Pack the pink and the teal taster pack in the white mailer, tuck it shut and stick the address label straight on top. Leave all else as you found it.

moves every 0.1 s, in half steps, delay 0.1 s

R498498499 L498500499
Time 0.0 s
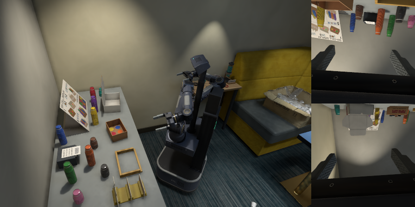C535 R576724691411507454546511412110e670712652 L512714493405529487515505401110e575686577

R498494499 L498496499
R498482499e500484500 L500484497e500484500
R500468497e500466500 L500468497e500466500
R500454497e500456500 L500456497e500456500
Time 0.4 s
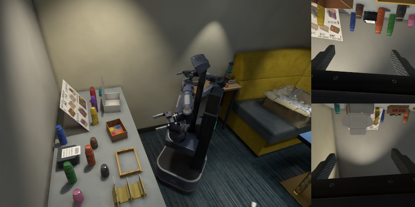C535 R576721691411507454546511412110e669711652 L512711493405529486516505401110e575685578

R498450499e498456499 L498452499e499458502
R498450499e498456499 L498452499e499460502
R498456499e500458500 L498458499e500460500
R498458499e500460500 L498460499e502458501
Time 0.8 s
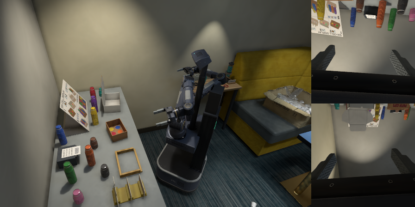C535 R576710691411507454546511412110e669702652 L512701493405529486516505401110e575675578

R498462499e500462500 L498462499e500460500
R500460497e500460500 L498462499e500460500
R500460497e500460500 L498462499e501460498
R498468499e503462502 L498470499e501458498
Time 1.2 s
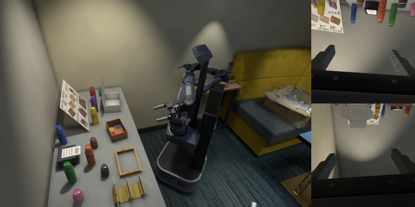C535 R576702691411507454546511412110e669693652 L512692493405529487515505401110e575667578

R498484499e503476502 L500484497e500470497
hold
hold
hold
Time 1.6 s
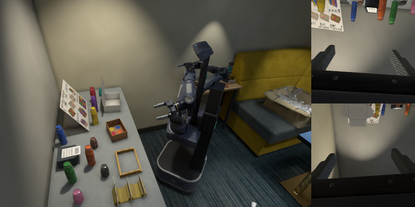C535 R576699691411507454546511412110e670687652 L512689493405529487515505401110e575660577

hold
R487500498501500496500
R472506494501500488500 L498500499
R448514489503500480500
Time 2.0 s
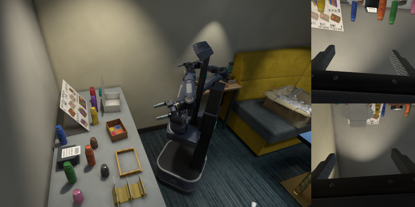C535 R574699691411509454546510412110e669687653 L512689493405529487515505401110e575661577

R425520487503502472500
R409524483503504465500
R403526481507508460500e429434502
R401526479511512458500e430440494
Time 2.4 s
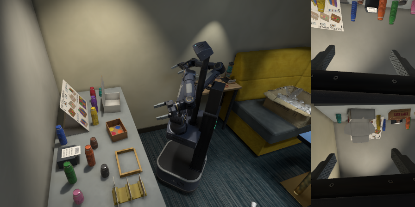C535 R558704688415530456546501411110e659676654 L512689493405529487515505401110e575661577

R403524476512518459500e434448489
R405524470516522462500e445460487
R412524465518524466500
R418528457521528471500
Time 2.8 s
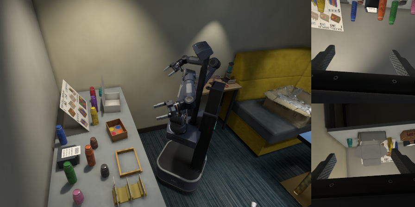C535 R537710682424558472534499406110e644664652 L512689493405529486516505401110e575661577

R425530450525530479500
R437530447524528488500
R449528451521524495500
R464520461517516500500
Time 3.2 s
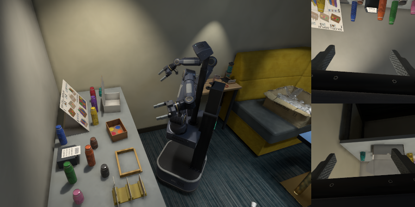C535 R521717672430571499514512402110e636659650 L512689493405529486516505401110e575661577

R479510475509510502500
R492504487503504502500
hold
R501498498500500500500
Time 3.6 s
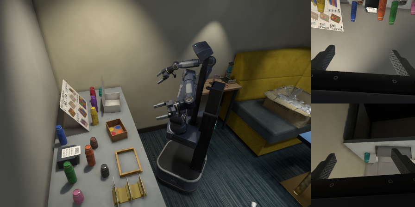C535 R517719667430571507508518402110e633658649 L512689493405529487516505401110e575661577

hold
R500500500
B501500501
B505499507
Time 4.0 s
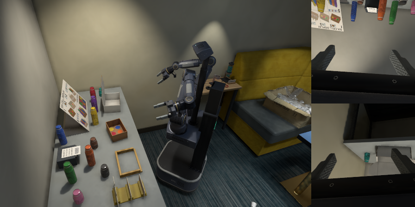C535 R517719667430571507508518402110e633658649 L512689493405529487515505401110e575661577

B514497519
B524496532
B534495544
B542494554
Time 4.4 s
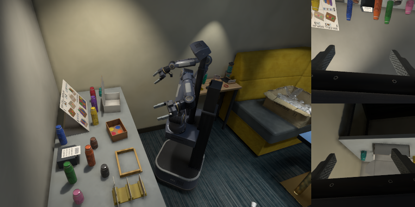C535 R505719666429571502515518403110e624658655 L512689492406529480522505403110e570661580

B548493564
B553493571
B556493575
B556493574
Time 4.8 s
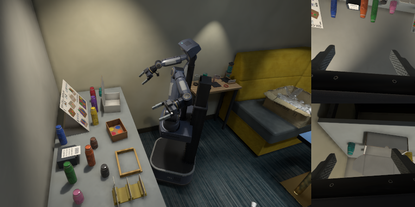C535 R471719658430571488534518408110e592658670 L512689489412529462541505409110e553661586

B555492573
B550493567
B546494562
B539494552
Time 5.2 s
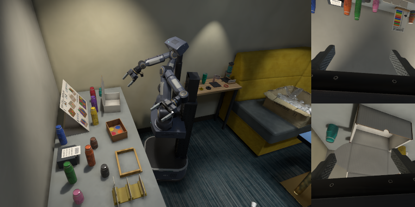C535 R437720643435571474553518417110e552658680 L513689486422529444560505420110e532661590

B532495543
B521496529
B511498515
R506496499
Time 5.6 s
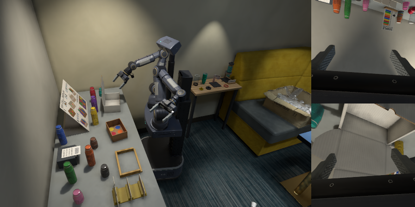C535 R420719631438571467562518423110e527658681 L514689484429529436568505427110e519661589

hold
hold
hold
R492504507500500500464 L492506491500500500464
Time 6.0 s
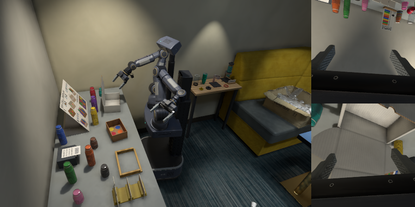C535 R421719631438571466562518424110e526658681 L514689484429529435568505427110e519661589

R485512517497502500500 L481512481501500498500
R472522532496504499500 L466522468502502497500
R459534546494506498500 L451532455502502497500
R449540557491508498500 L437540444504500495500
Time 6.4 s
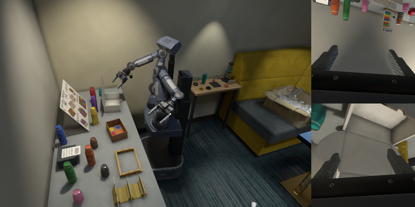C535 R416723636438570466560516422087e523657681 L509693478429531436568504427092e519659587

R446546564490508497500 L433542439504500495500e508478449
R443546567491508498500 L432542438504502495500e511476438
R443546565491508498500 L432544438504502495500e515478432
R443546565491508498500 L430544436502500494500e518478424
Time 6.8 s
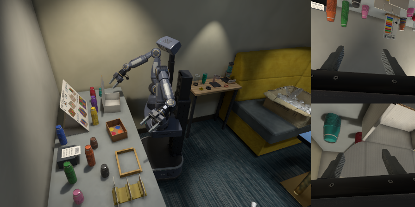C535 R403733650437569465556509417074e511656678 L494702465430536438567504426074e522654575

R443546567491508498500 L431544435502500494500e517482416
R447542563491508498500 L431544435504500495500
R454536553493506500500 L431542435504502495500
R468524536494504501500 L433540439504502495500
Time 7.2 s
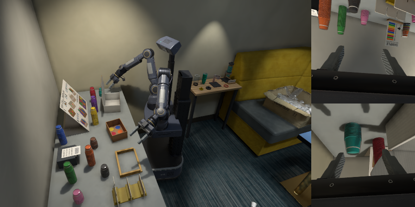C535 R391743663436568463551502414074e493657675 L479712451431540440567503426074e526651557

R482514521 L435542437504500495500
R493504510 L433542436501500496500
L435542437501502496500
L432542438504502495500
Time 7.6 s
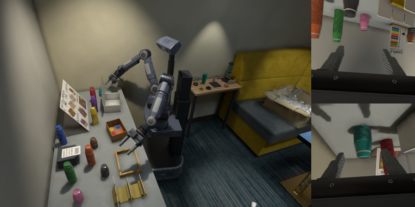C535 R387746668436567463550500413074e486659676 L464722437432544441566502425074e530652535

L433542436504500495500
L431542435502500494500
L433540436502502494500
L433538436504502495500
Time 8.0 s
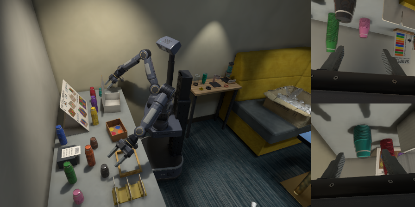C535 R387746667436567463550501413074e486659676 L449732424434549443565501424074e529659511

R502500501498500499500 L434540434504500495500
R502500501 L433540436504500495500
L433540436502502494500
L437536441501502496500
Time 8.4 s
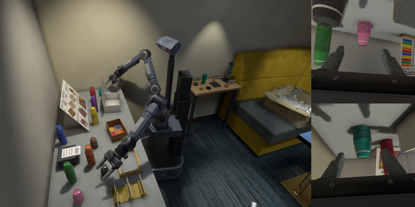C535 R387746667436567463550500413074e486659676 L434741409435553446565501424074e517670496

L445532450501500496500
L460522463
L475512479501500498500
L493502490
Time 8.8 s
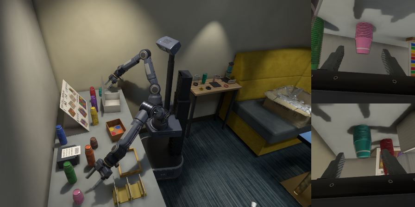C535 R387746667436567463550500413074e486659676 L423748400436556447564500423074e500680490

hold
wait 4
R503498502 L504496501
hold
hold
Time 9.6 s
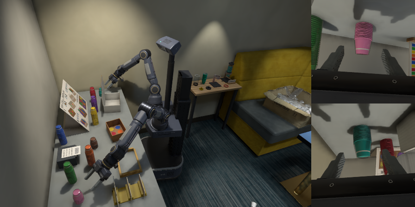C535 R387746667436567463550500413074e486659676 L422748399436556447564500423074e498682490

hold
R492508497500502500497 L495504496500500500497
R482518491500502500496 L487510491500500500496
R472530484 L476518482
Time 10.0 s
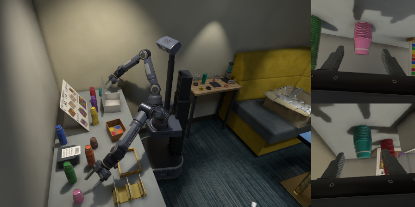C535 R387746667436567463549500413074e485659676 L422748398436556447564500423074e498682489

R464538481500500503497 L469524475
R463538480 L467526474497500500500
R466534482500500500497 L469524475497500500497
R469532485 L472522477
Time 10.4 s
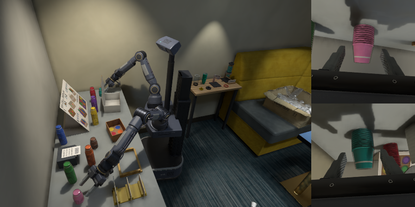C535 R378755662435567463549500413064e476663675 L415754393436556447564500423067e491691486

R470532483500500500497 L474522478500500500497
R475526487 L475520479
R483518490499500502497 L475520479499500502497
R491510496 L480516483
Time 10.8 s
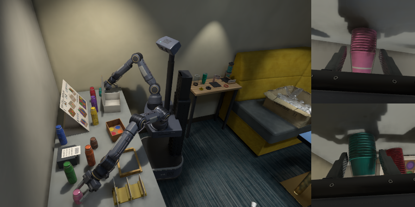C535 R372762659436567463550500413058e467668675 L409760387437556447564500423061e485701483

R498502499500500500497 L487510488499500502497
R502498501 L494504495
R502498501500500500497 L500500500500500500497
hold
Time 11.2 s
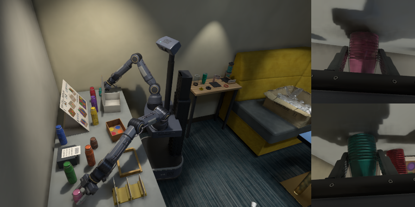C535 R371763658435567463550500413052e466669675 L406762385436556447564500423055e482709482

R502500501500500500497 L502496501500500500497
hold
L500498503500500500497
R502500501500500500497
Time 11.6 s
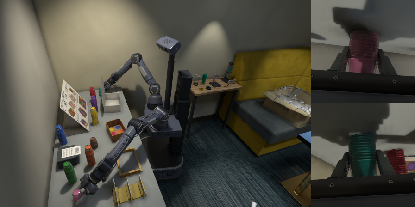C535 R371763658435567463549500413050e466669675 L406762385436556447564500423051e482710482

L502498504500500500497
L503498502
R500498503500500500497
L502498501500500500497
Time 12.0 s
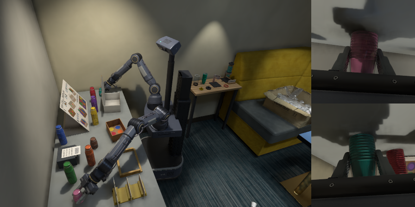C535 R371763658436567463550500413048e466669675 L406762385436556447564500423048e482709482

R502500501
hold
hold
R505486504 L505486504
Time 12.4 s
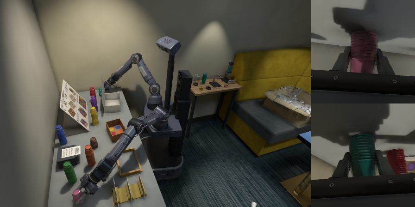C535 R371763658435567463549500413047e466669675 L406762385436556447564500423047e482709482

R510470507502500501500 L508470509
R521448513509494504500 L516446522495506496500
R532438521521484505500 L524434535490512490500
R544446528537470510500 L531432555481522481500
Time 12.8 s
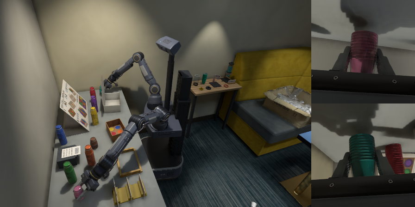C535 R374755660435568465552506415047e470666674 L408754388436556448562497421047e484703484

R552462531552458513500 L533440576473534473500
R554470527560450517500 L535442590469540468500
R551474518561446515500 L535448595469542468500
R547478507558444513500 L532454595471542469500
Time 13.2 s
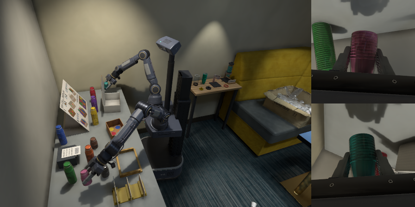C535 R385746666438573472573541445047e484659673 L415742405435559452537470412047e493682492

R546478499558442513500 L529458598470544470500
R545480496555442513500 L529462598470542473500
R544480490553440512500 L528466600472542474500
R542482484552440511500 L526470603473542475500
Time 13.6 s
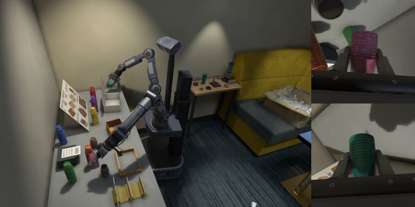C535 R395742665441578478579561503047e495656674 L421733426434563459500445416047e506667503

R541484481552440511500 L526474603473540475500
R542482476553436512500 L524476607473542475500
R542482474552436511500 L522478608474542478500
R541484468550436509500 L520482609475540479500
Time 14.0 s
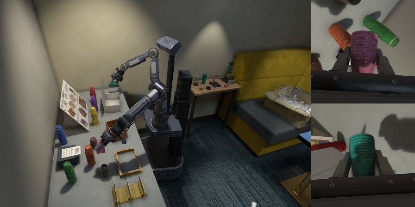C535 R404738661443581483559554560047e505655677 L426728449434567466466433434047e518658514

R541486468549436511500 L516486611477540481500
R542486466549436514500 L514490609477540483500
R543486465549436514500 L511492610477538483500
R538486468543444512500 L510496609477536483500
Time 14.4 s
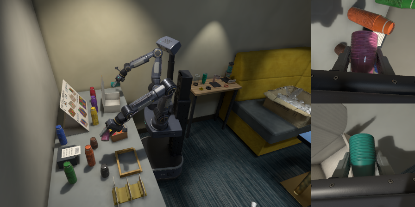C535 R412735653443581486516527595047e514656680 L429725473434570473440429462047e532655521

R534488470539452511500 L508498610478538486500
R525492479528464508500 L506500611478538486500
R517494487516478505500 L502500608479536487500
L500504609479536487500
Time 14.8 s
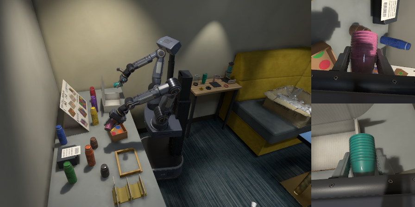C535 R419733648441580488483502598047e520658683 L431725496435573479426433493047e540655524

R504500498 L500506612479536487500
R502500501500500500500 L497508612478536489500
L494510610480536490500
L492510606480534490500
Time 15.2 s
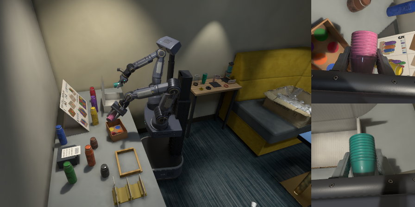C535 R419733648441580488480500598047e521658683 L430726520437576484423441524047e541656523

L491510610480534490500
L490512609480534490500
L487514609480534490500
R501500498 L485514605480534490500
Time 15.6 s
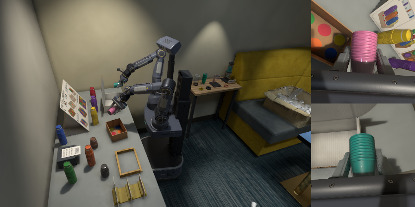C535 R419733648441580488480500598047e521658683 L427729544439579488428453551047e531655521

L484514607480534490500
L482514606479534492500
L481514607479534492500e397512522
L480514602479534492500
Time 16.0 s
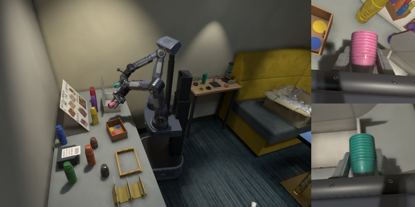C535 R419733648441580488480500598047e521658683 L424732564442581490440466572047e512656522

L478516605477534491500
L478514605477534491500
L477514599479534492500
L474514593480532493500
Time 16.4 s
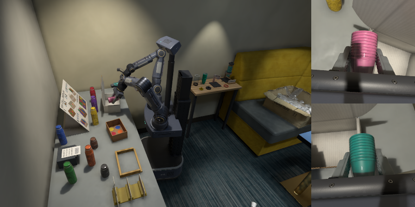C535 R419733648441580488480500598047e521658683 L418736590446583490461486591047e491660531

L476512584483528493500
L482508561486520495500
L492504538492514497500
L497500518
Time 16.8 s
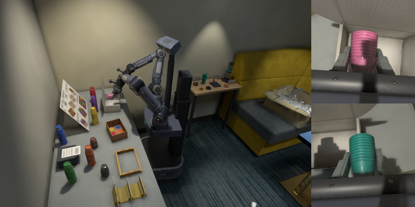C535 R419733648441580488480500598047e521658683 L413738606448585489479499598047e478666544

L500498503500502500500
hold
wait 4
R502498497 L502498497
hold
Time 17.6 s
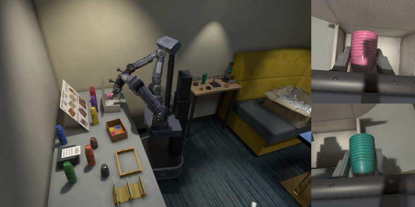C535 R419733648441580488480500598047e521658683 L412739607448585490480500598047e476666546

hold
L501500498
hold
L501504498
L500512497
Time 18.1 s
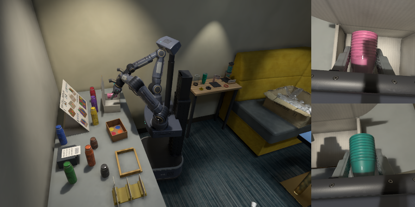C535 R419733647441580488480500598047e521658683 L412739607448585490480500598047e476666546

L497530498e484512501
L492548497e476518505
L491558496499500502500e476520509
L491558496
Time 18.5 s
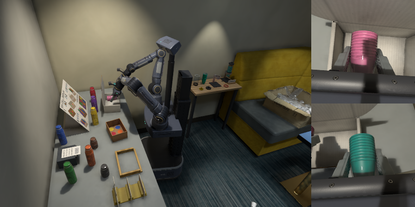C535 R419733647441580488480500598047e521658683 L411747606448585490480500598047e473669546

L494556495
L492550497
L492542497
L492538497
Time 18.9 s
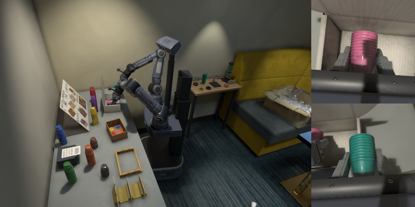C535 R419733647441580488480500598047e521658683 L409759606448585489480500598047e469673549

L495534496
L495528496
L498516499
hold
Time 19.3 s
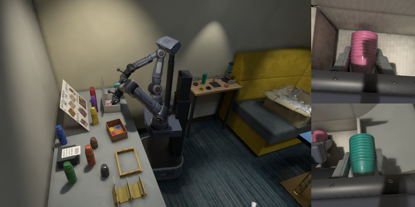C535 R419733647441580488480500598047e521658683 L407766606448585489480500598047e466675551

hold
L501500498500500500513
hold
hold
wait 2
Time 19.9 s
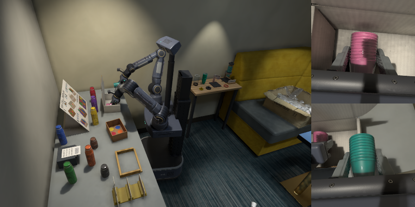C535 R419733647441580488480500598047e521658683 L407767605448585489480500598060e465676551

hold
hold
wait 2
L504486501
L507472500
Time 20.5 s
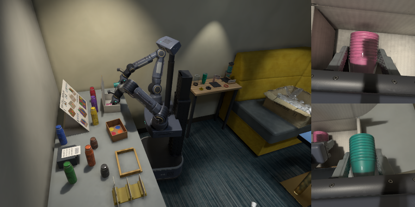C535 R419733647441580488480500598047e521658683 L407767605448585489480500598060e465676551

L512452501
L516438502e521478481
R497502490 L518428499500504500500
R491506478 L518424493501510498500
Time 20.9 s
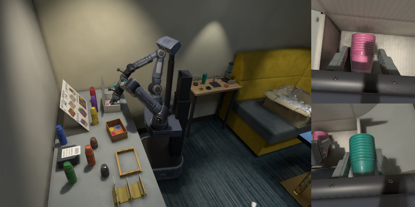C535 R419733647441580488480500598047e521658683 L409757606448585489480500598060e469672549

R482512460 L518426479505528494500
R475520442 L518428459507548490500
R467526426 L517436436507562490500
R464530421 L519444427509566492500e556502380
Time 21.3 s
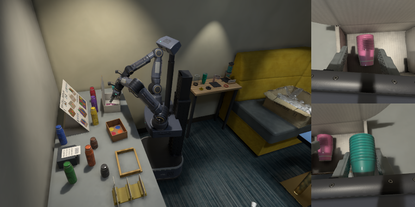C535 R415736640441580488480500598047e512656680 L413741602451587503501498600060e478666535

R467542436 L517454423508568493500
R473552455 L510460418508568496500
R479560475 L504462414507570500500
R485558489 L495466415509572504500e508558412
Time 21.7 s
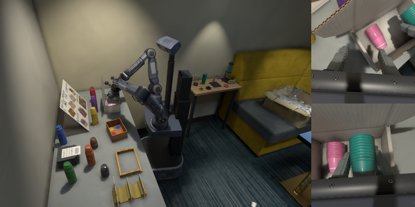C535 R408746626441580488480500598047e495655670 L416731585463588530549491587060e490668511

R490552497 L480468423512574511500e479578417
R491546498 L462468433515574516500
R493544500 L454470451517564520500
R493538500 L455476474516550522500
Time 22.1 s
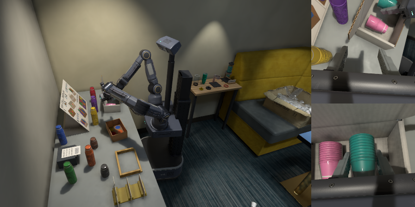C535 R405758624441580488480500598047e485655662 L411723568480582553588491547060e488683494

R494530501 L465480490511534518500
R496522502 L479488495507520510500
R500512500e490504483 L493494500502510504500
R502504501
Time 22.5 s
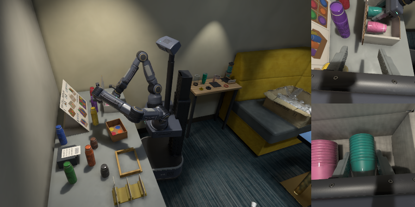C535 R403765624441580488480500598047e480657656 L404719564487574566598499521060e480694491

hold
hold
hold
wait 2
R502500504 L500500503
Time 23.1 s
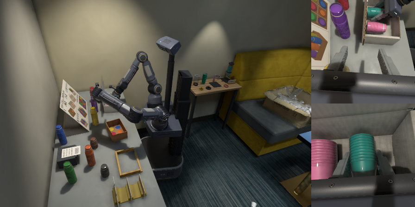C535 R403766624441580488480500598047e479657655 L403719564488574566598500519060e479694492

hold
hold
hold
R502500501502500501513
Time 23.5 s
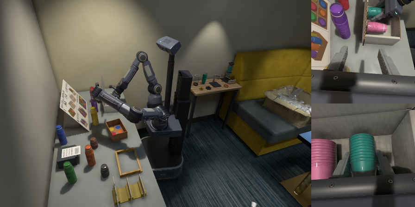C535 R403766624441580488480500598047e480657655 L403719564487574566598500519060e479694492

hold
hold
hold
hold
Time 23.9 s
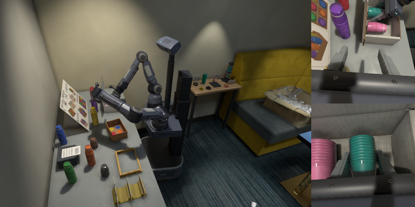C535 R403766624441580489480499598058e479657655 L403719564487574566598500519060e479694492

hold
hold
hold
R504486501
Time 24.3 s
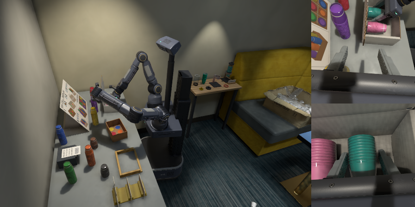C535 R403766624441580489480499598060e479657655 L403719564487574566598500519060e479694492

R509472502
R513452502
R518434506
R518422509501498498500
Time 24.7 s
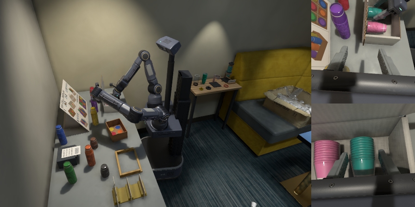C535 R405758625441580489480499598060e484655659 L403719564488574566598500519060e479694492

R518420513505494496500
R509420524513486492500 L502498501
R501416536521474488500
R492414541526464485500
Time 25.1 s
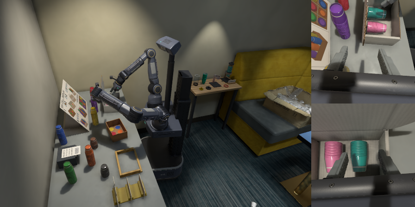C535 R407741629445583490473494596060e497655671 L403719564488574566598500519060e479694492

R485410544526454482500
R479412542521444478500
R473416540517436477500
R464424538512426477500
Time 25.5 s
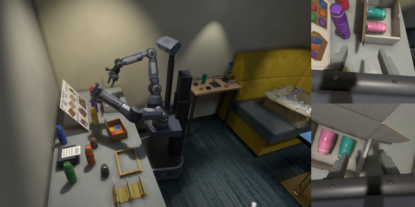C535 R403721638461591487439485578060e499655674 L403719564487574566598500519060e479694492

R458432541507416478500
R454456539500412480500
R451476536495412484500
R456496530492422491500
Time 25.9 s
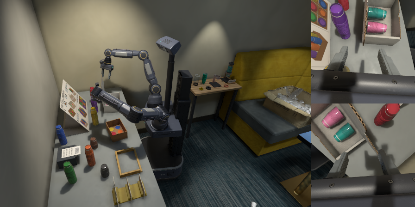C535 R394709646489596474404496526060e481659671 L403719564487574566598500519060e479694492

R465510524491436496500
R477512518492454497500
R486510512494472498500
R495504506497488500500
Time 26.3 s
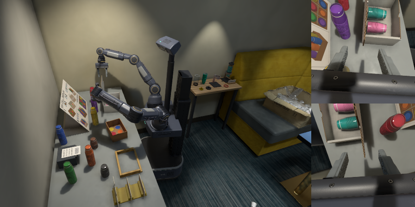C535 R386710651506594467401501484060e461671670 L403719564487574566598500519060e479694492

hold
hold
hold
hold
R504510495500500500460 L501508508502500501460
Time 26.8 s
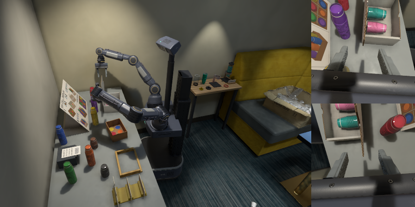C535 R386711651507594466402500481060e459673670 L403719564487574566598500519060e479694492

R507522490 L501518516
R509534487 L499528524
R509544484502500501500 L496536532
R507548483 L497538535
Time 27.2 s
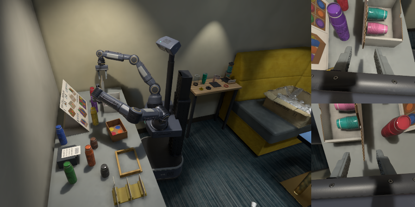C535 R387717649507594466402500481044e460671671 L403724568487574566598500519037e478695492

R505544484 L496534532
R505536486 L497530528
R504528491 L497520520
R504514495 L502510511
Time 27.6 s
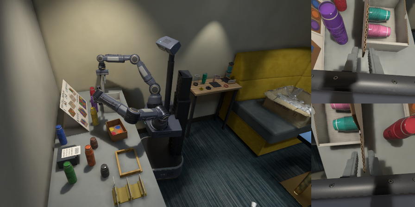C535 R388726646507594467402500481020e462670671 L401731575487574566598500519020e474698493

hold
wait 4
L501498498
hold
hold
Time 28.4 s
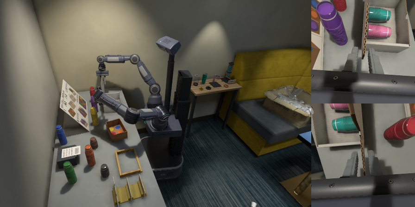C535 R388727645507594467402500481020e462670671 L401732576487574566598500519020e474698494

hold
R503500500500500500480 L503498500499500502480
hold
hold
hold
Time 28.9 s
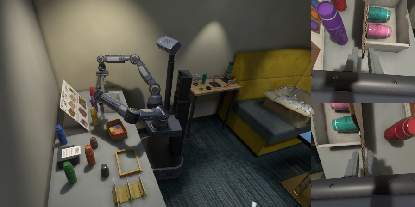C535 R388727645507594467402500481016e462670671 L401732575487574566598501519019e474698494

hold
hold
R504498501500506500500 L504498501500494500500
R507498500500518500500 L510500503498482499500e518488493
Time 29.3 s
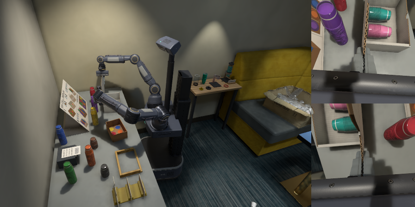C535 R388727645506594467402500481002e462670671 L401732575486574566598500520002e474698494

R512498501500532500500 L515500506498468499500
R516498502500546500500 L523500509498456499500
R518498499500558500500 L527500515498444499500
R521498495500564500500 L529500518497436500500
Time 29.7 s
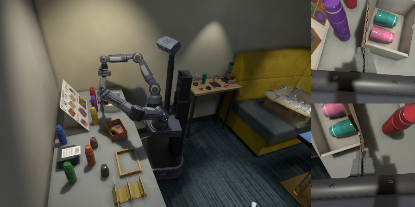C535 R390727645497594466400500509002e468666672 L405732577469574560589500546002e482691492

R520498493500566500500 L526500522496434499500
R520498490500564500500 L522502524497436498500
R518498489500562500500 L519502524497438498500
R517498487500560500500 L518502526497440498500e515448585
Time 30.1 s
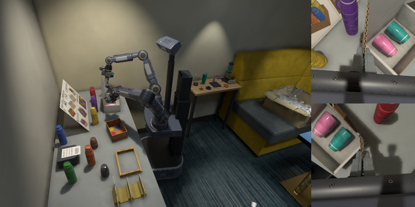C535 R394727644481594472417500555002e480660672 L410732581444574538556500583002e497668506

R515498486500560500500 L514502528498442496500
R512498484500562500500 L509502529498438496500
R510498483500560500500 L506502529498438496500
R510498483499558502500 L504502528500442497500
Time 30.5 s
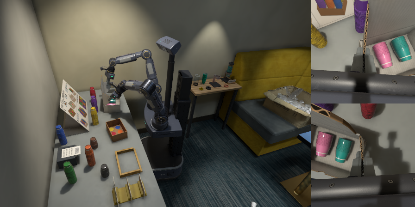C535 R397727641471594483450500587002e488657671 L412732587433574509513500599002e498660523

R509498484499552502500 L501502526500450497500
R507500488499540504500 L502504521500460500500
R509502492497530510500 L504506515498470506500
R515504496495516516500 L510510510498484513500
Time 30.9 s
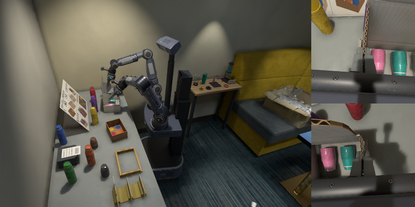C535 R398727638464593494483500599002e490655668 L412732592433572485478500598002e488660536

R522508501495506524500 L515514503496494522500
R526512505494502532500 L520520503493500530500
R528516506493500537500 L520524503492500534500
R525518506493500537500 L518526503492498534500e475510544
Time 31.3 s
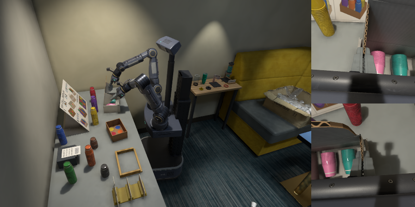C535 R403730639446584492488501599002e500655673 L415735593420556480475499597002e488660543

R525520506493500537500 L516526502492498534500e468518551
R519516504496502529500 L514522501494498528500
R516512502496502522500 L510516500495498521500
R510510503495502516500 L508514499497498515500
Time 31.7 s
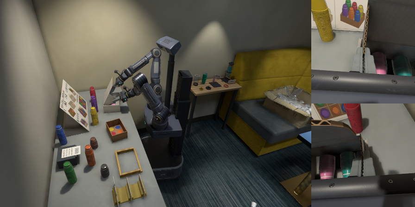C535 R407734640426567489487503599002e510656679 L418740594409534478475497597002e482663553

R510510500497500515500 L507512498497498515500
R512512504498500516500 L507514498495498516500
R510512503498502516500 L507514498497498518500
R508510499496500512500 L506512499498498513500
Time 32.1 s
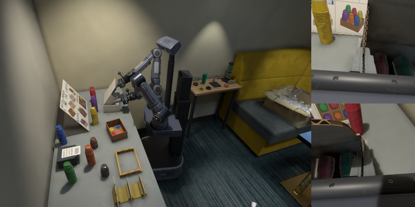C535 R409736640419557487487503599002e511656679 L419743594405523478476496597002e478666560

R505506496 L504506498498496506500
hold
hold
hold
hold
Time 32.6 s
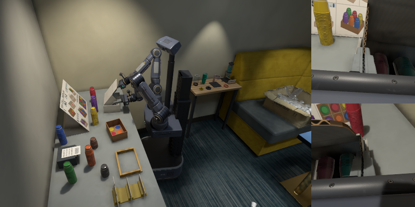C535 R410737640416553487487504599002e510656679 L420744594404518477476496597002e476668565

R503500500498500499540
R503500500498500499540
R503500500498500499540
R503500500501500498540
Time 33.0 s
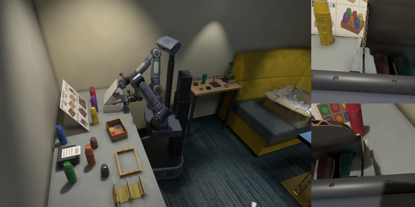C535 R410737640416553487487504599002e510656679 L420744594404518477476496597002e476668565

R503500500501500498540
R501498498498500499540
R501498498498500499540
R503498500500500500534
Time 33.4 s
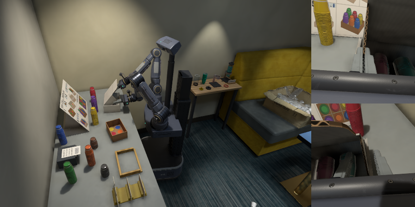C535 R410737640416553487487505599049e510656679 L420744594404518477476496597002e476668565

hold
hold
hold
R510492500
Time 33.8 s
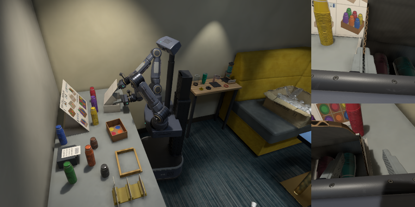C535 R410737640416553487487504599076e511656679 L420744594404518477476496597002e476668565

R524484501
R545472503502498501500
R560460507506498502500
R564452505516496502500
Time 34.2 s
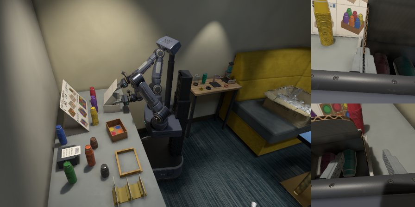C535 R416733641416553486486504599076e518658683 L420744594404518476475496597002e476668565

R562448501526494502500
R552444496534490498500
R538430488540484492500e524530538
R520420483543480485500e485514531
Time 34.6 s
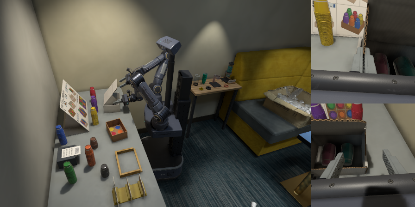C535 R428721642417555493481483597076e536665689 L420744594405518476475496597002e476668565

R499416477545474476500
R478418472544470470500
R464424468542466466500
R455434467540460462500
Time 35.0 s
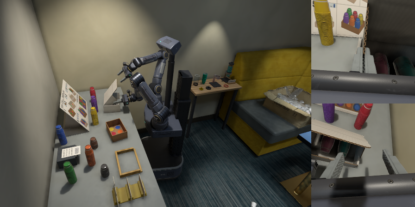C535 R427703637430571498457460580076e528664692 L420744594405518476475496597002e476668565

R446444463538452458500
R439460458538442456500
R442488457535432456500
R450518461531426458500
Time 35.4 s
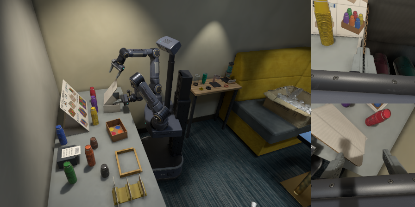C535 R415693628457590498418462543076e506655676 L420744594405518476475496597002e476668565

R465550467522428464500
R486568472515434469500
R509566484509452482500
R525558493505468489500
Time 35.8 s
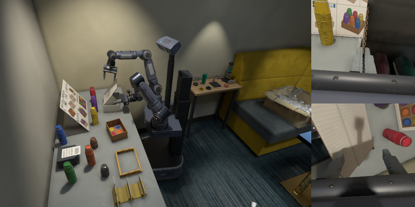C535 R409704622484599498402484492076e487655662 L420744594405518476475496597002e476668565

R536546502
R536540504
R532544504
R522548504
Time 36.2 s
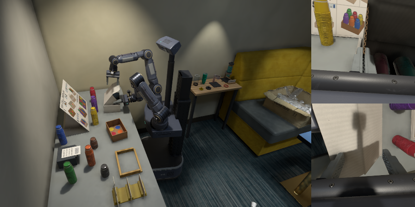C535 R415715622486599498402486482076e489655665 L420744594404517476475496597002e476669566

R512552501
R500554500
R490552497500500500500
R482548497500500503500
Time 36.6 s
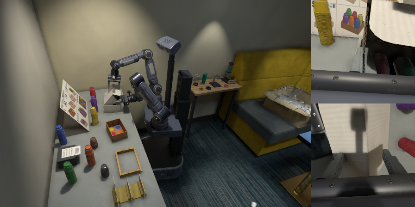C535 R416725622487599498402487482076e489655666 L420744594404517477476496597002e476669566

R480540497499500504500
R484528498499500504500
R491514498
L503500500500500500500
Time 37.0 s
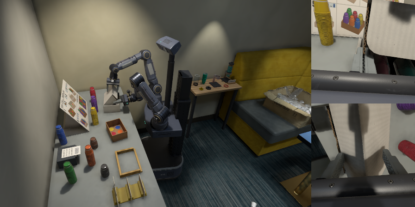C535 R413733621485599497403485482076e486656664 L420744594405518476475496597002e476668565

hold
hold
R501498498500502503466 L503500500503500500518
hold
hold
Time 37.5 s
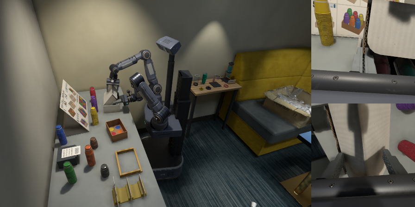C535 R413733621485599498403484483076e486656664 L419744594405518476475496597002e476668565

L503498500500502500500
hold
R503500500
hold
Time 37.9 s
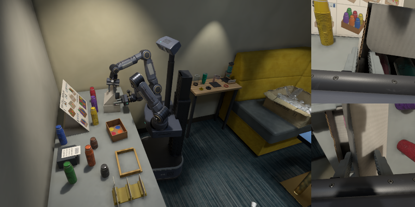C535 R412733621484599498403484483043e486656664 L420744594405518476475496597020e476668565

hold
L513496502
L528494506
L545490506
R503500500 L557484497
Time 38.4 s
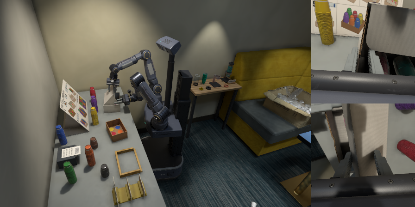C535 R412733621484599498403484483043e486656664 L422743595404518477476496597020e477668566

R507506500498500506500 L554478470498500499500
R512512501498500513500 L538474438492498497500
R516520502497500520500 L517476423471498486500
R520526503497500525500 L499478420446498473500
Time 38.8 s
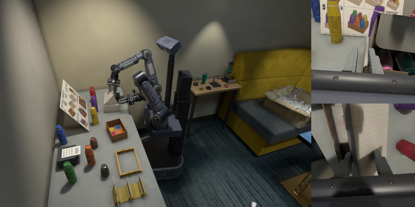C535 R413734621479598496404479483043e488655665 L433739589405518476475499597020e484663561

R522532504496500522500 L485478415433502463500
R522536504497500515500 L476476408432506460500
R519534504498500509500 L471474404438512459500
R515526503 L468474405447514461500
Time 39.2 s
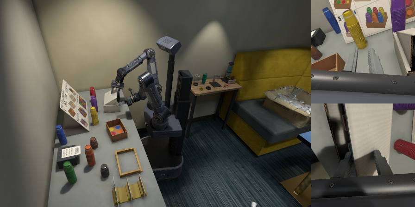C535 R417740622464593494408463484043e495654669 L430735570410529467483546587020e495656543

R509514502 L467474409458516466500
L467476409464518468500
L467476406468520472500
R504502501 L467480409473520475500
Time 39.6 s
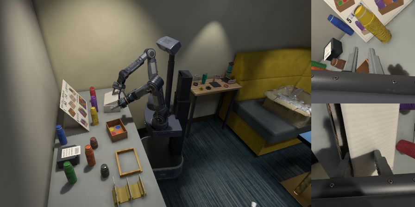C535 R419743622462592493409461484043e496654670 L422729550416541466509574567020e513654527

L466482408477520478500
L466484408478520479500
R503502500 L467486409481518481500
L469490408483518485500
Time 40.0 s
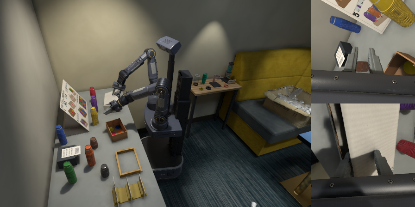C535 R419743622462592493409461484043e496654670 L415726529419550470531581550020e524655521

L468494405484518488500
L468498405485516489500
L471502407488514493500
L475508409488514496500
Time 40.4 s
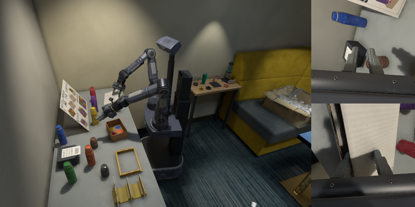C535 R419743622462592493409461484043e496654670 L407725509421555474545582536020e523655520

L478514412487512498500
L477518409488510499500
L482526410488506503500
L485534405488504506500
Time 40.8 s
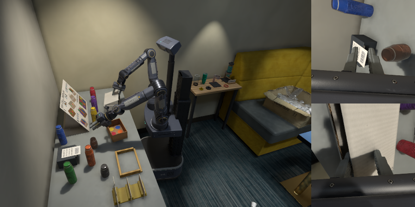C535 R419743622462592493409461484043e496654670 L402728489420555477549583525020e516657517

L489540417488502509500
L495544422487498511500
L497530443487498511500
L500520463492498507500
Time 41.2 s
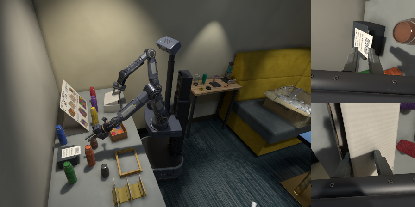C535 R419743622462592494409461484043e496654670 L399737470416548473544588517020e503661514

L501512481
L502504494499498502500
hold
hold
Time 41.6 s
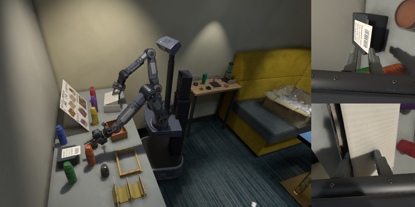C535 R419743622462592494409461484043e496654670 L399740465415544471541590514020e499663514

hold
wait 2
L500498503
hold
hold
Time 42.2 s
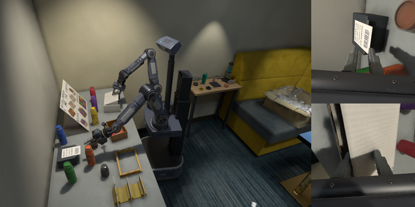C535 R419743622462592494409461484043e496654670 L399740465415544471541590514020e498663514

R509502502502500491530 L503498502500500500510
R513504502501500481500
R518506506503500472500 L502498501
R521506505505498466500 L500500500
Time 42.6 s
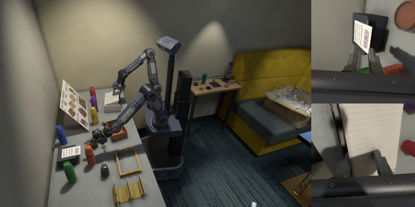C535 R420744623469595494406469483044e495655669 L399740465415544471541590515020e499663514

R519512504506498465500 L496508499
R510514503505500469500 L491516498
R508522503504500478500 L484528495
R506528502 L478532493
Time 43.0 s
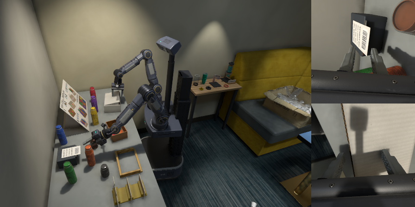C535 R423746623491600498402491482073e488655666 L397743465415544471541590515030e496664514

R506528502501500496500 L475528494
R503522502 L473518493
R503514502 L472512492
R503510502 L472508492
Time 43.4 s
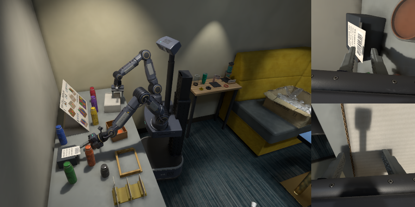C535 R424750623493600498402493482073e485656664 L391749463415544471541590515030e488669512

R503500502 L476506492
R500484500 L482502494
R486458495499500502500 L490498497
R469436488498500509500
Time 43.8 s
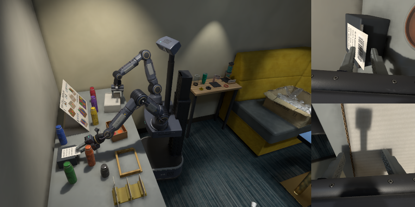C535 R423748623493600499402493482073e485656664 L386751461415544471541590514030e484672511

R448430479498500513500
R431434472497500515500
R427442471497500518500
R436450475498500516500
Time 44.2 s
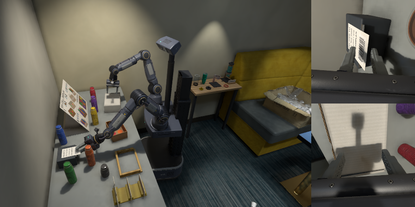C535 R410733618483599497403483482073e484656663 L386751461415544471541590515030e484672511

R454462481498500513500
R474476488
R488488496499500504500
R497496500
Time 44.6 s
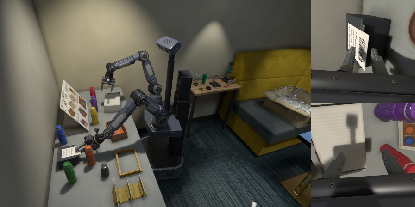C535 R401726614476597496405476482073e480657660 L386751461415544471541590515030e484672511

hold
hold
L502494501500500500470
L499488502
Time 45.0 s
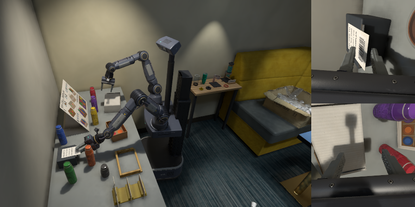C535 R401726614475597496405475482073e480657659 L386750461415544471541590515030e484672511

L497484500
L499486502
L500490500
hold
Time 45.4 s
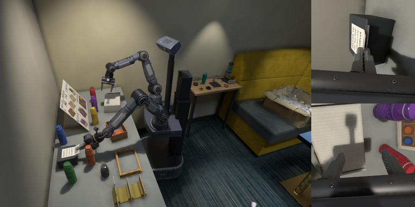C535 R401726614475597496405475482073e480657660 L385748461415544470541590515000e485672511

L502498501
hold
hold
hold
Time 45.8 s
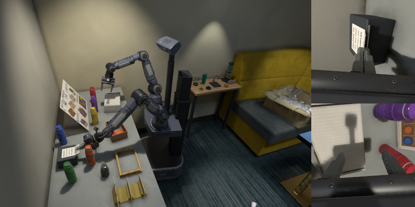C535 R401726614475597496405475482073e480657660 L385748461415544471541590515000e486671511

R502498501500500500460 L503484502
R502498501500500500460 L506470505
R503498502500500500460 L512450507
L520436510498500503500
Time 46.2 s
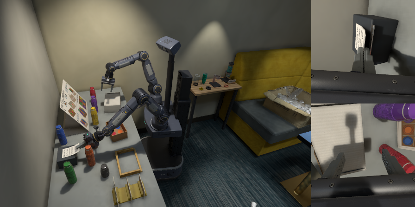C535 R401726614476597496405475482073e480657659 L386744461415544471541590515000e488670511

R502500501499500502460 L537424517499504512500
R502500501499500502462 L554424527499506519500
L568426535495506524500
L574432544495504524500
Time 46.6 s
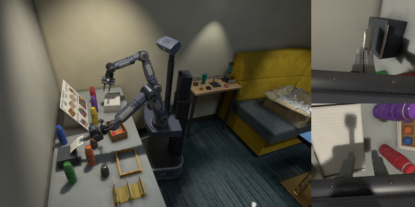C535 R401726614475597495405475482032e481657660 L395728465410535472533594512000e501663513

L578438550495500521500
L579444555493498517500
L577452561492496514500
L575458570491494508500
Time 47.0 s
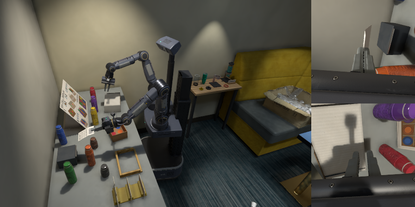C535 R401726614475597495405475482015e481657660 L412715476407520471518598507000e520656519

L566470578492492504500
L561480587492490501500
L553490593491488498500
L545498598494490495500
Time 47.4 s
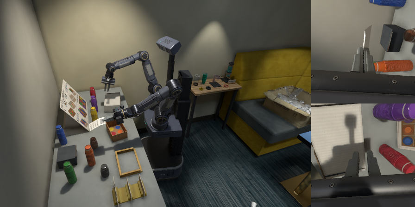C535 R401726614475597495405475482015e481657660 L424710491408515464515599503000e542656522

L537506602495492494500
L530510604495492494500
L522514605496494495500
L515518608496496495500
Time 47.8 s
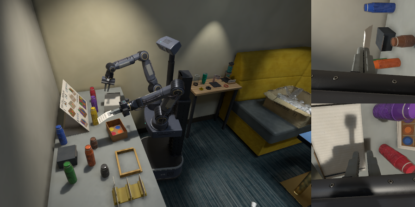C535 R401726614475597495405475482015e480657660 L432711513411517457519598500000e548657523

L508520605
L504522607498500499500
L500522609500502500500
L497522609500504500500
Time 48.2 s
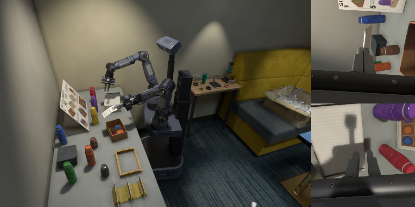C535 R401726614475597495405475482015e480657660 L435716538413518455522598498000e530655521

L494522610502504501500
L490522609502506501500
L488524608502508504500
L487524609504510505500
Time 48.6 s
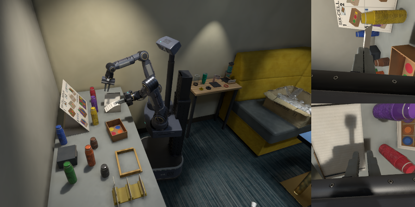C535 R401726614475597495405475482015e481657660 L433721562411518458521598498000e502656529

L487524609504510505500
L485522605502510507500
L482522606502512507500
L481522607502514507500
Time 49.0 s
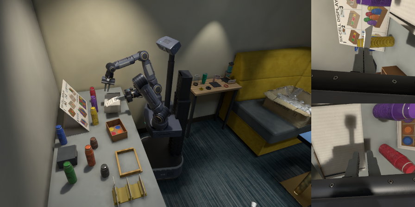C535 R401726614475597495405475482015e481657660 L429727585407515465517599498000e483662548

L480522605504514508500e476526587
L480522605506516509500e485528585
L482522599506516509500
L483524587504514508500
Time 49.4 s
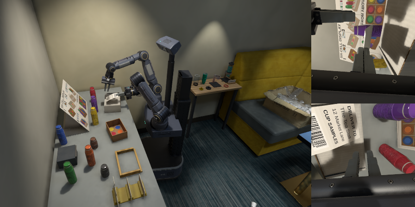C535 R401726615475597495405475482015e481657660 L424732608404510475511599500000e477668567

L489524556501510506500
L495522526500506503500
L500512507
hold
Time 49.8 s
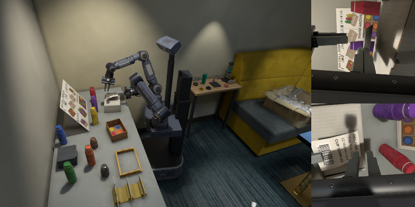C535 R401726615475597495405475482015e481657660 L422737619402507481507600501000e474675578

hold
hold
hold
R502498497 L502500497
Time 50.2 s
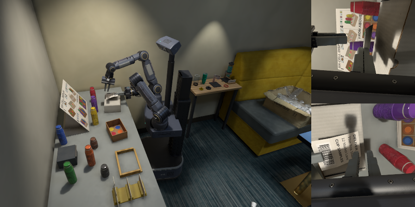C535 R401726615475597495405475482015e481657660 L422737619402507481507600501000e473675578

hold
L502498497
hold
L501498498
R501500498 L501500498
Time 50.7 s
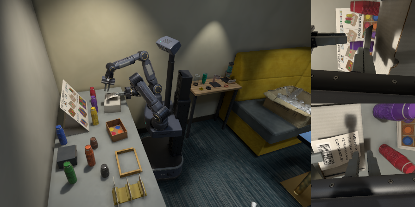C535 R401726614475597495405475482015e481657660 L422737619402507481507600501000e473675577

R500508497 L502510497502500501500
R497522498 L504522495
R492542497 L505528494
R490558497 L507530498
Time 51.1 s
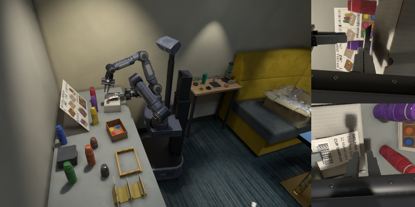C535 R401729614475597495405475482015e480657659 L422740618402507481507600501000e473676579

R488562496500502500500 L507528500
R491560496 L507520500
R495548496 L506510499e503504510
R498532499 L504502498e504498505
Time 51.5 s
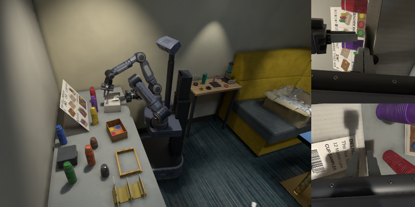C535 R398742613475597495405475483015e474659657 L423746618402507482507600501000e471680582

R501522498 Le502500501
R501516498
R501508498
hold
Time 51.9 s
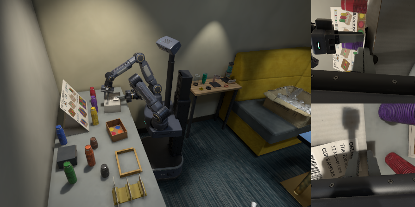C535 R398748613475597495405475483015e472660656 L423746618402507482507600501000e472679583

hold
L501498498
hold
hold
hold
L501500498500500500513
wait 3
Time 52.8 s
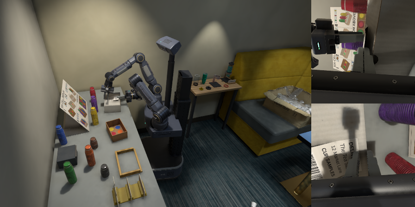C535 R398748613475597495405475483015e472660656 L423746618402507482507600501000e472679583

hold
hold
L506510499
L514508501
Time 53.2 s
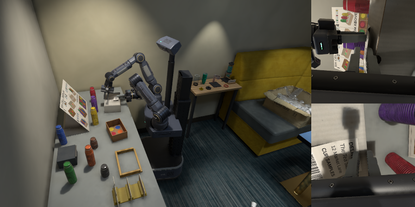C535 R398748613475597495405475483015e472660656 L423744618402506481506600501012e472679582

L526506502502504491500
L541506505503512482500
L548508505502518477500
L542504506503520475500
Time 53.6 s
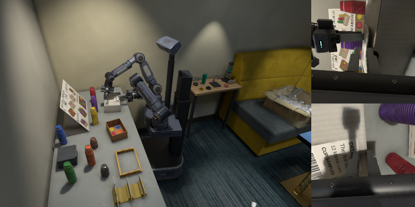C535 R398748613475597495405475483015e472661656 L427745619402512485512599502013e473677580

L536512504502520474500
L532532504501522471500
L520546503500520473500
L503544500500516480500e478508469
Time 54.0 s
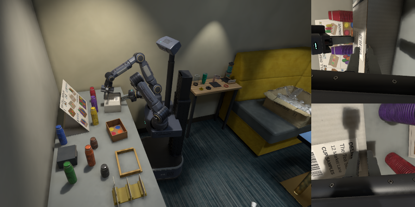C535 R398748613475597495405475483015e472660656 L434747620404528499528596500013e475671571

L494540498499512487500
L490526497500506493500
L490512497
L494504498
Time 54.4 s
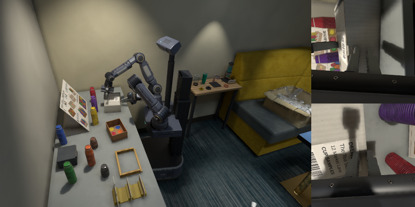C535 R398748613475597495405475483015e472661656 L433757620409540509540591496013e471673567

hold
hold
R506504499
R514504501
R525504503
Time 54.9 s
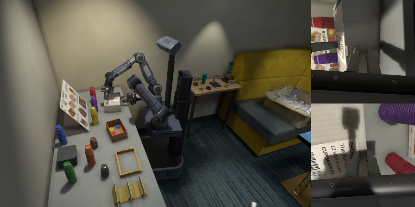C535 R398748613475597495405475483015e472660656 L433757620409540509540592497013e471674567

R538504506
R542504506
R542504506
R542504506
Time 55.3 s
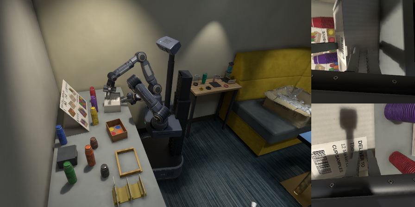C535 R402748614474596495405474483015e477659658 L433757620409540509540591497013e471674567

R541504505
R541502505
R540502507
R540502507
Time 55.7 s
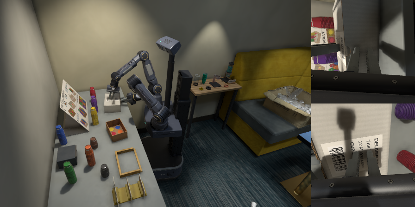C535 R411748616474597495405474483015e482657661 L433757620409541509541591497013e470674567

R538502506
R538502506
R534502505
R525502503
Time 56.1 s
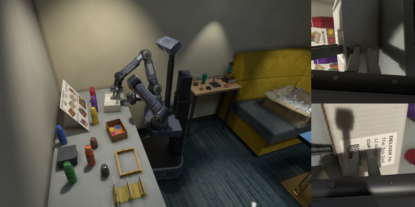C535 R418748617475597495405474483015e487655664 L433757620409541509541591497013e470674567

hold
hold
hold
R503490500501500498540 L506494495500500500540
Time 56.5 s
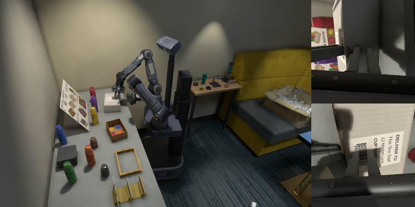C535 R421748618475597495405474483015e489655665 L433757620409541509540591497013e471674567

R500476497501500498540 L513486489500500500540
R492456497500500500540 L524474481501500496540
R490442500500500500540 L534466470502500491540
R492430514499500502540 L540462455503500482528
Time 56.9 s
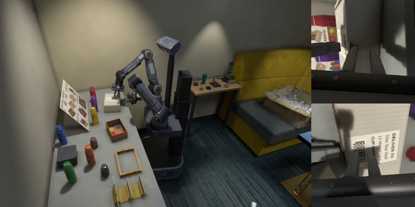C535 R420744618476597496405475483015e490655666 L435754617410542509542591497032e473671564

R493424530499500502532 L543462445503500475500
R497422545 L540468445505500474500e563460397
R498424553 L534474453505500476500
R500432554 L524480468503500485500
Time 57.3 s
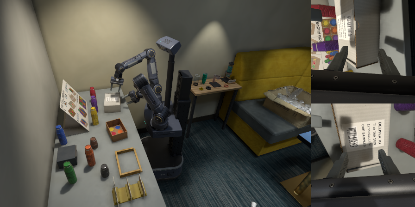C535 R419728624475597495405474483060e496654670 L444747607417555510556583499060e486661544

R500440547 L514488481502500491500
R500456534 L507494490
R500474520 L502498497500500497500
R501488508
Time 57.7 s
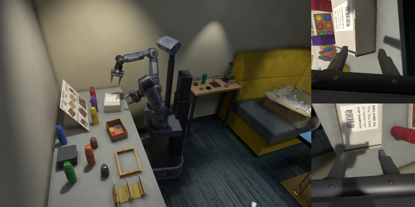C535 R418715634475597495405475483060e501655674 L447744602422562511562578500060e494658535

hold
hold
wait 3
R503498500 L502500501
hold
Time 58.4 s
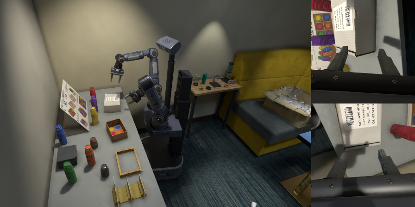C535 R418714635475597495405475483060e502655674 L447744602423562511563578500060e494658535

hold
hold
hold
L503498500
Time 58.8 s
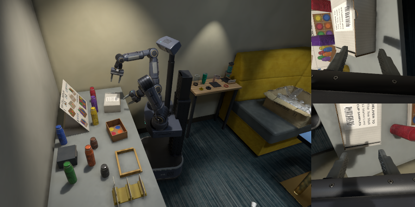C535 R418714635475597495405475483060e502655674 L447744602423562511563578500060e494658535

hold
hold
hold
hold
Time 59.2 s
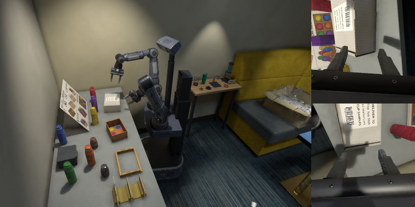C535 R418714635475597495405475483060e502655674 L447744602423562511563578500060e494658535

done
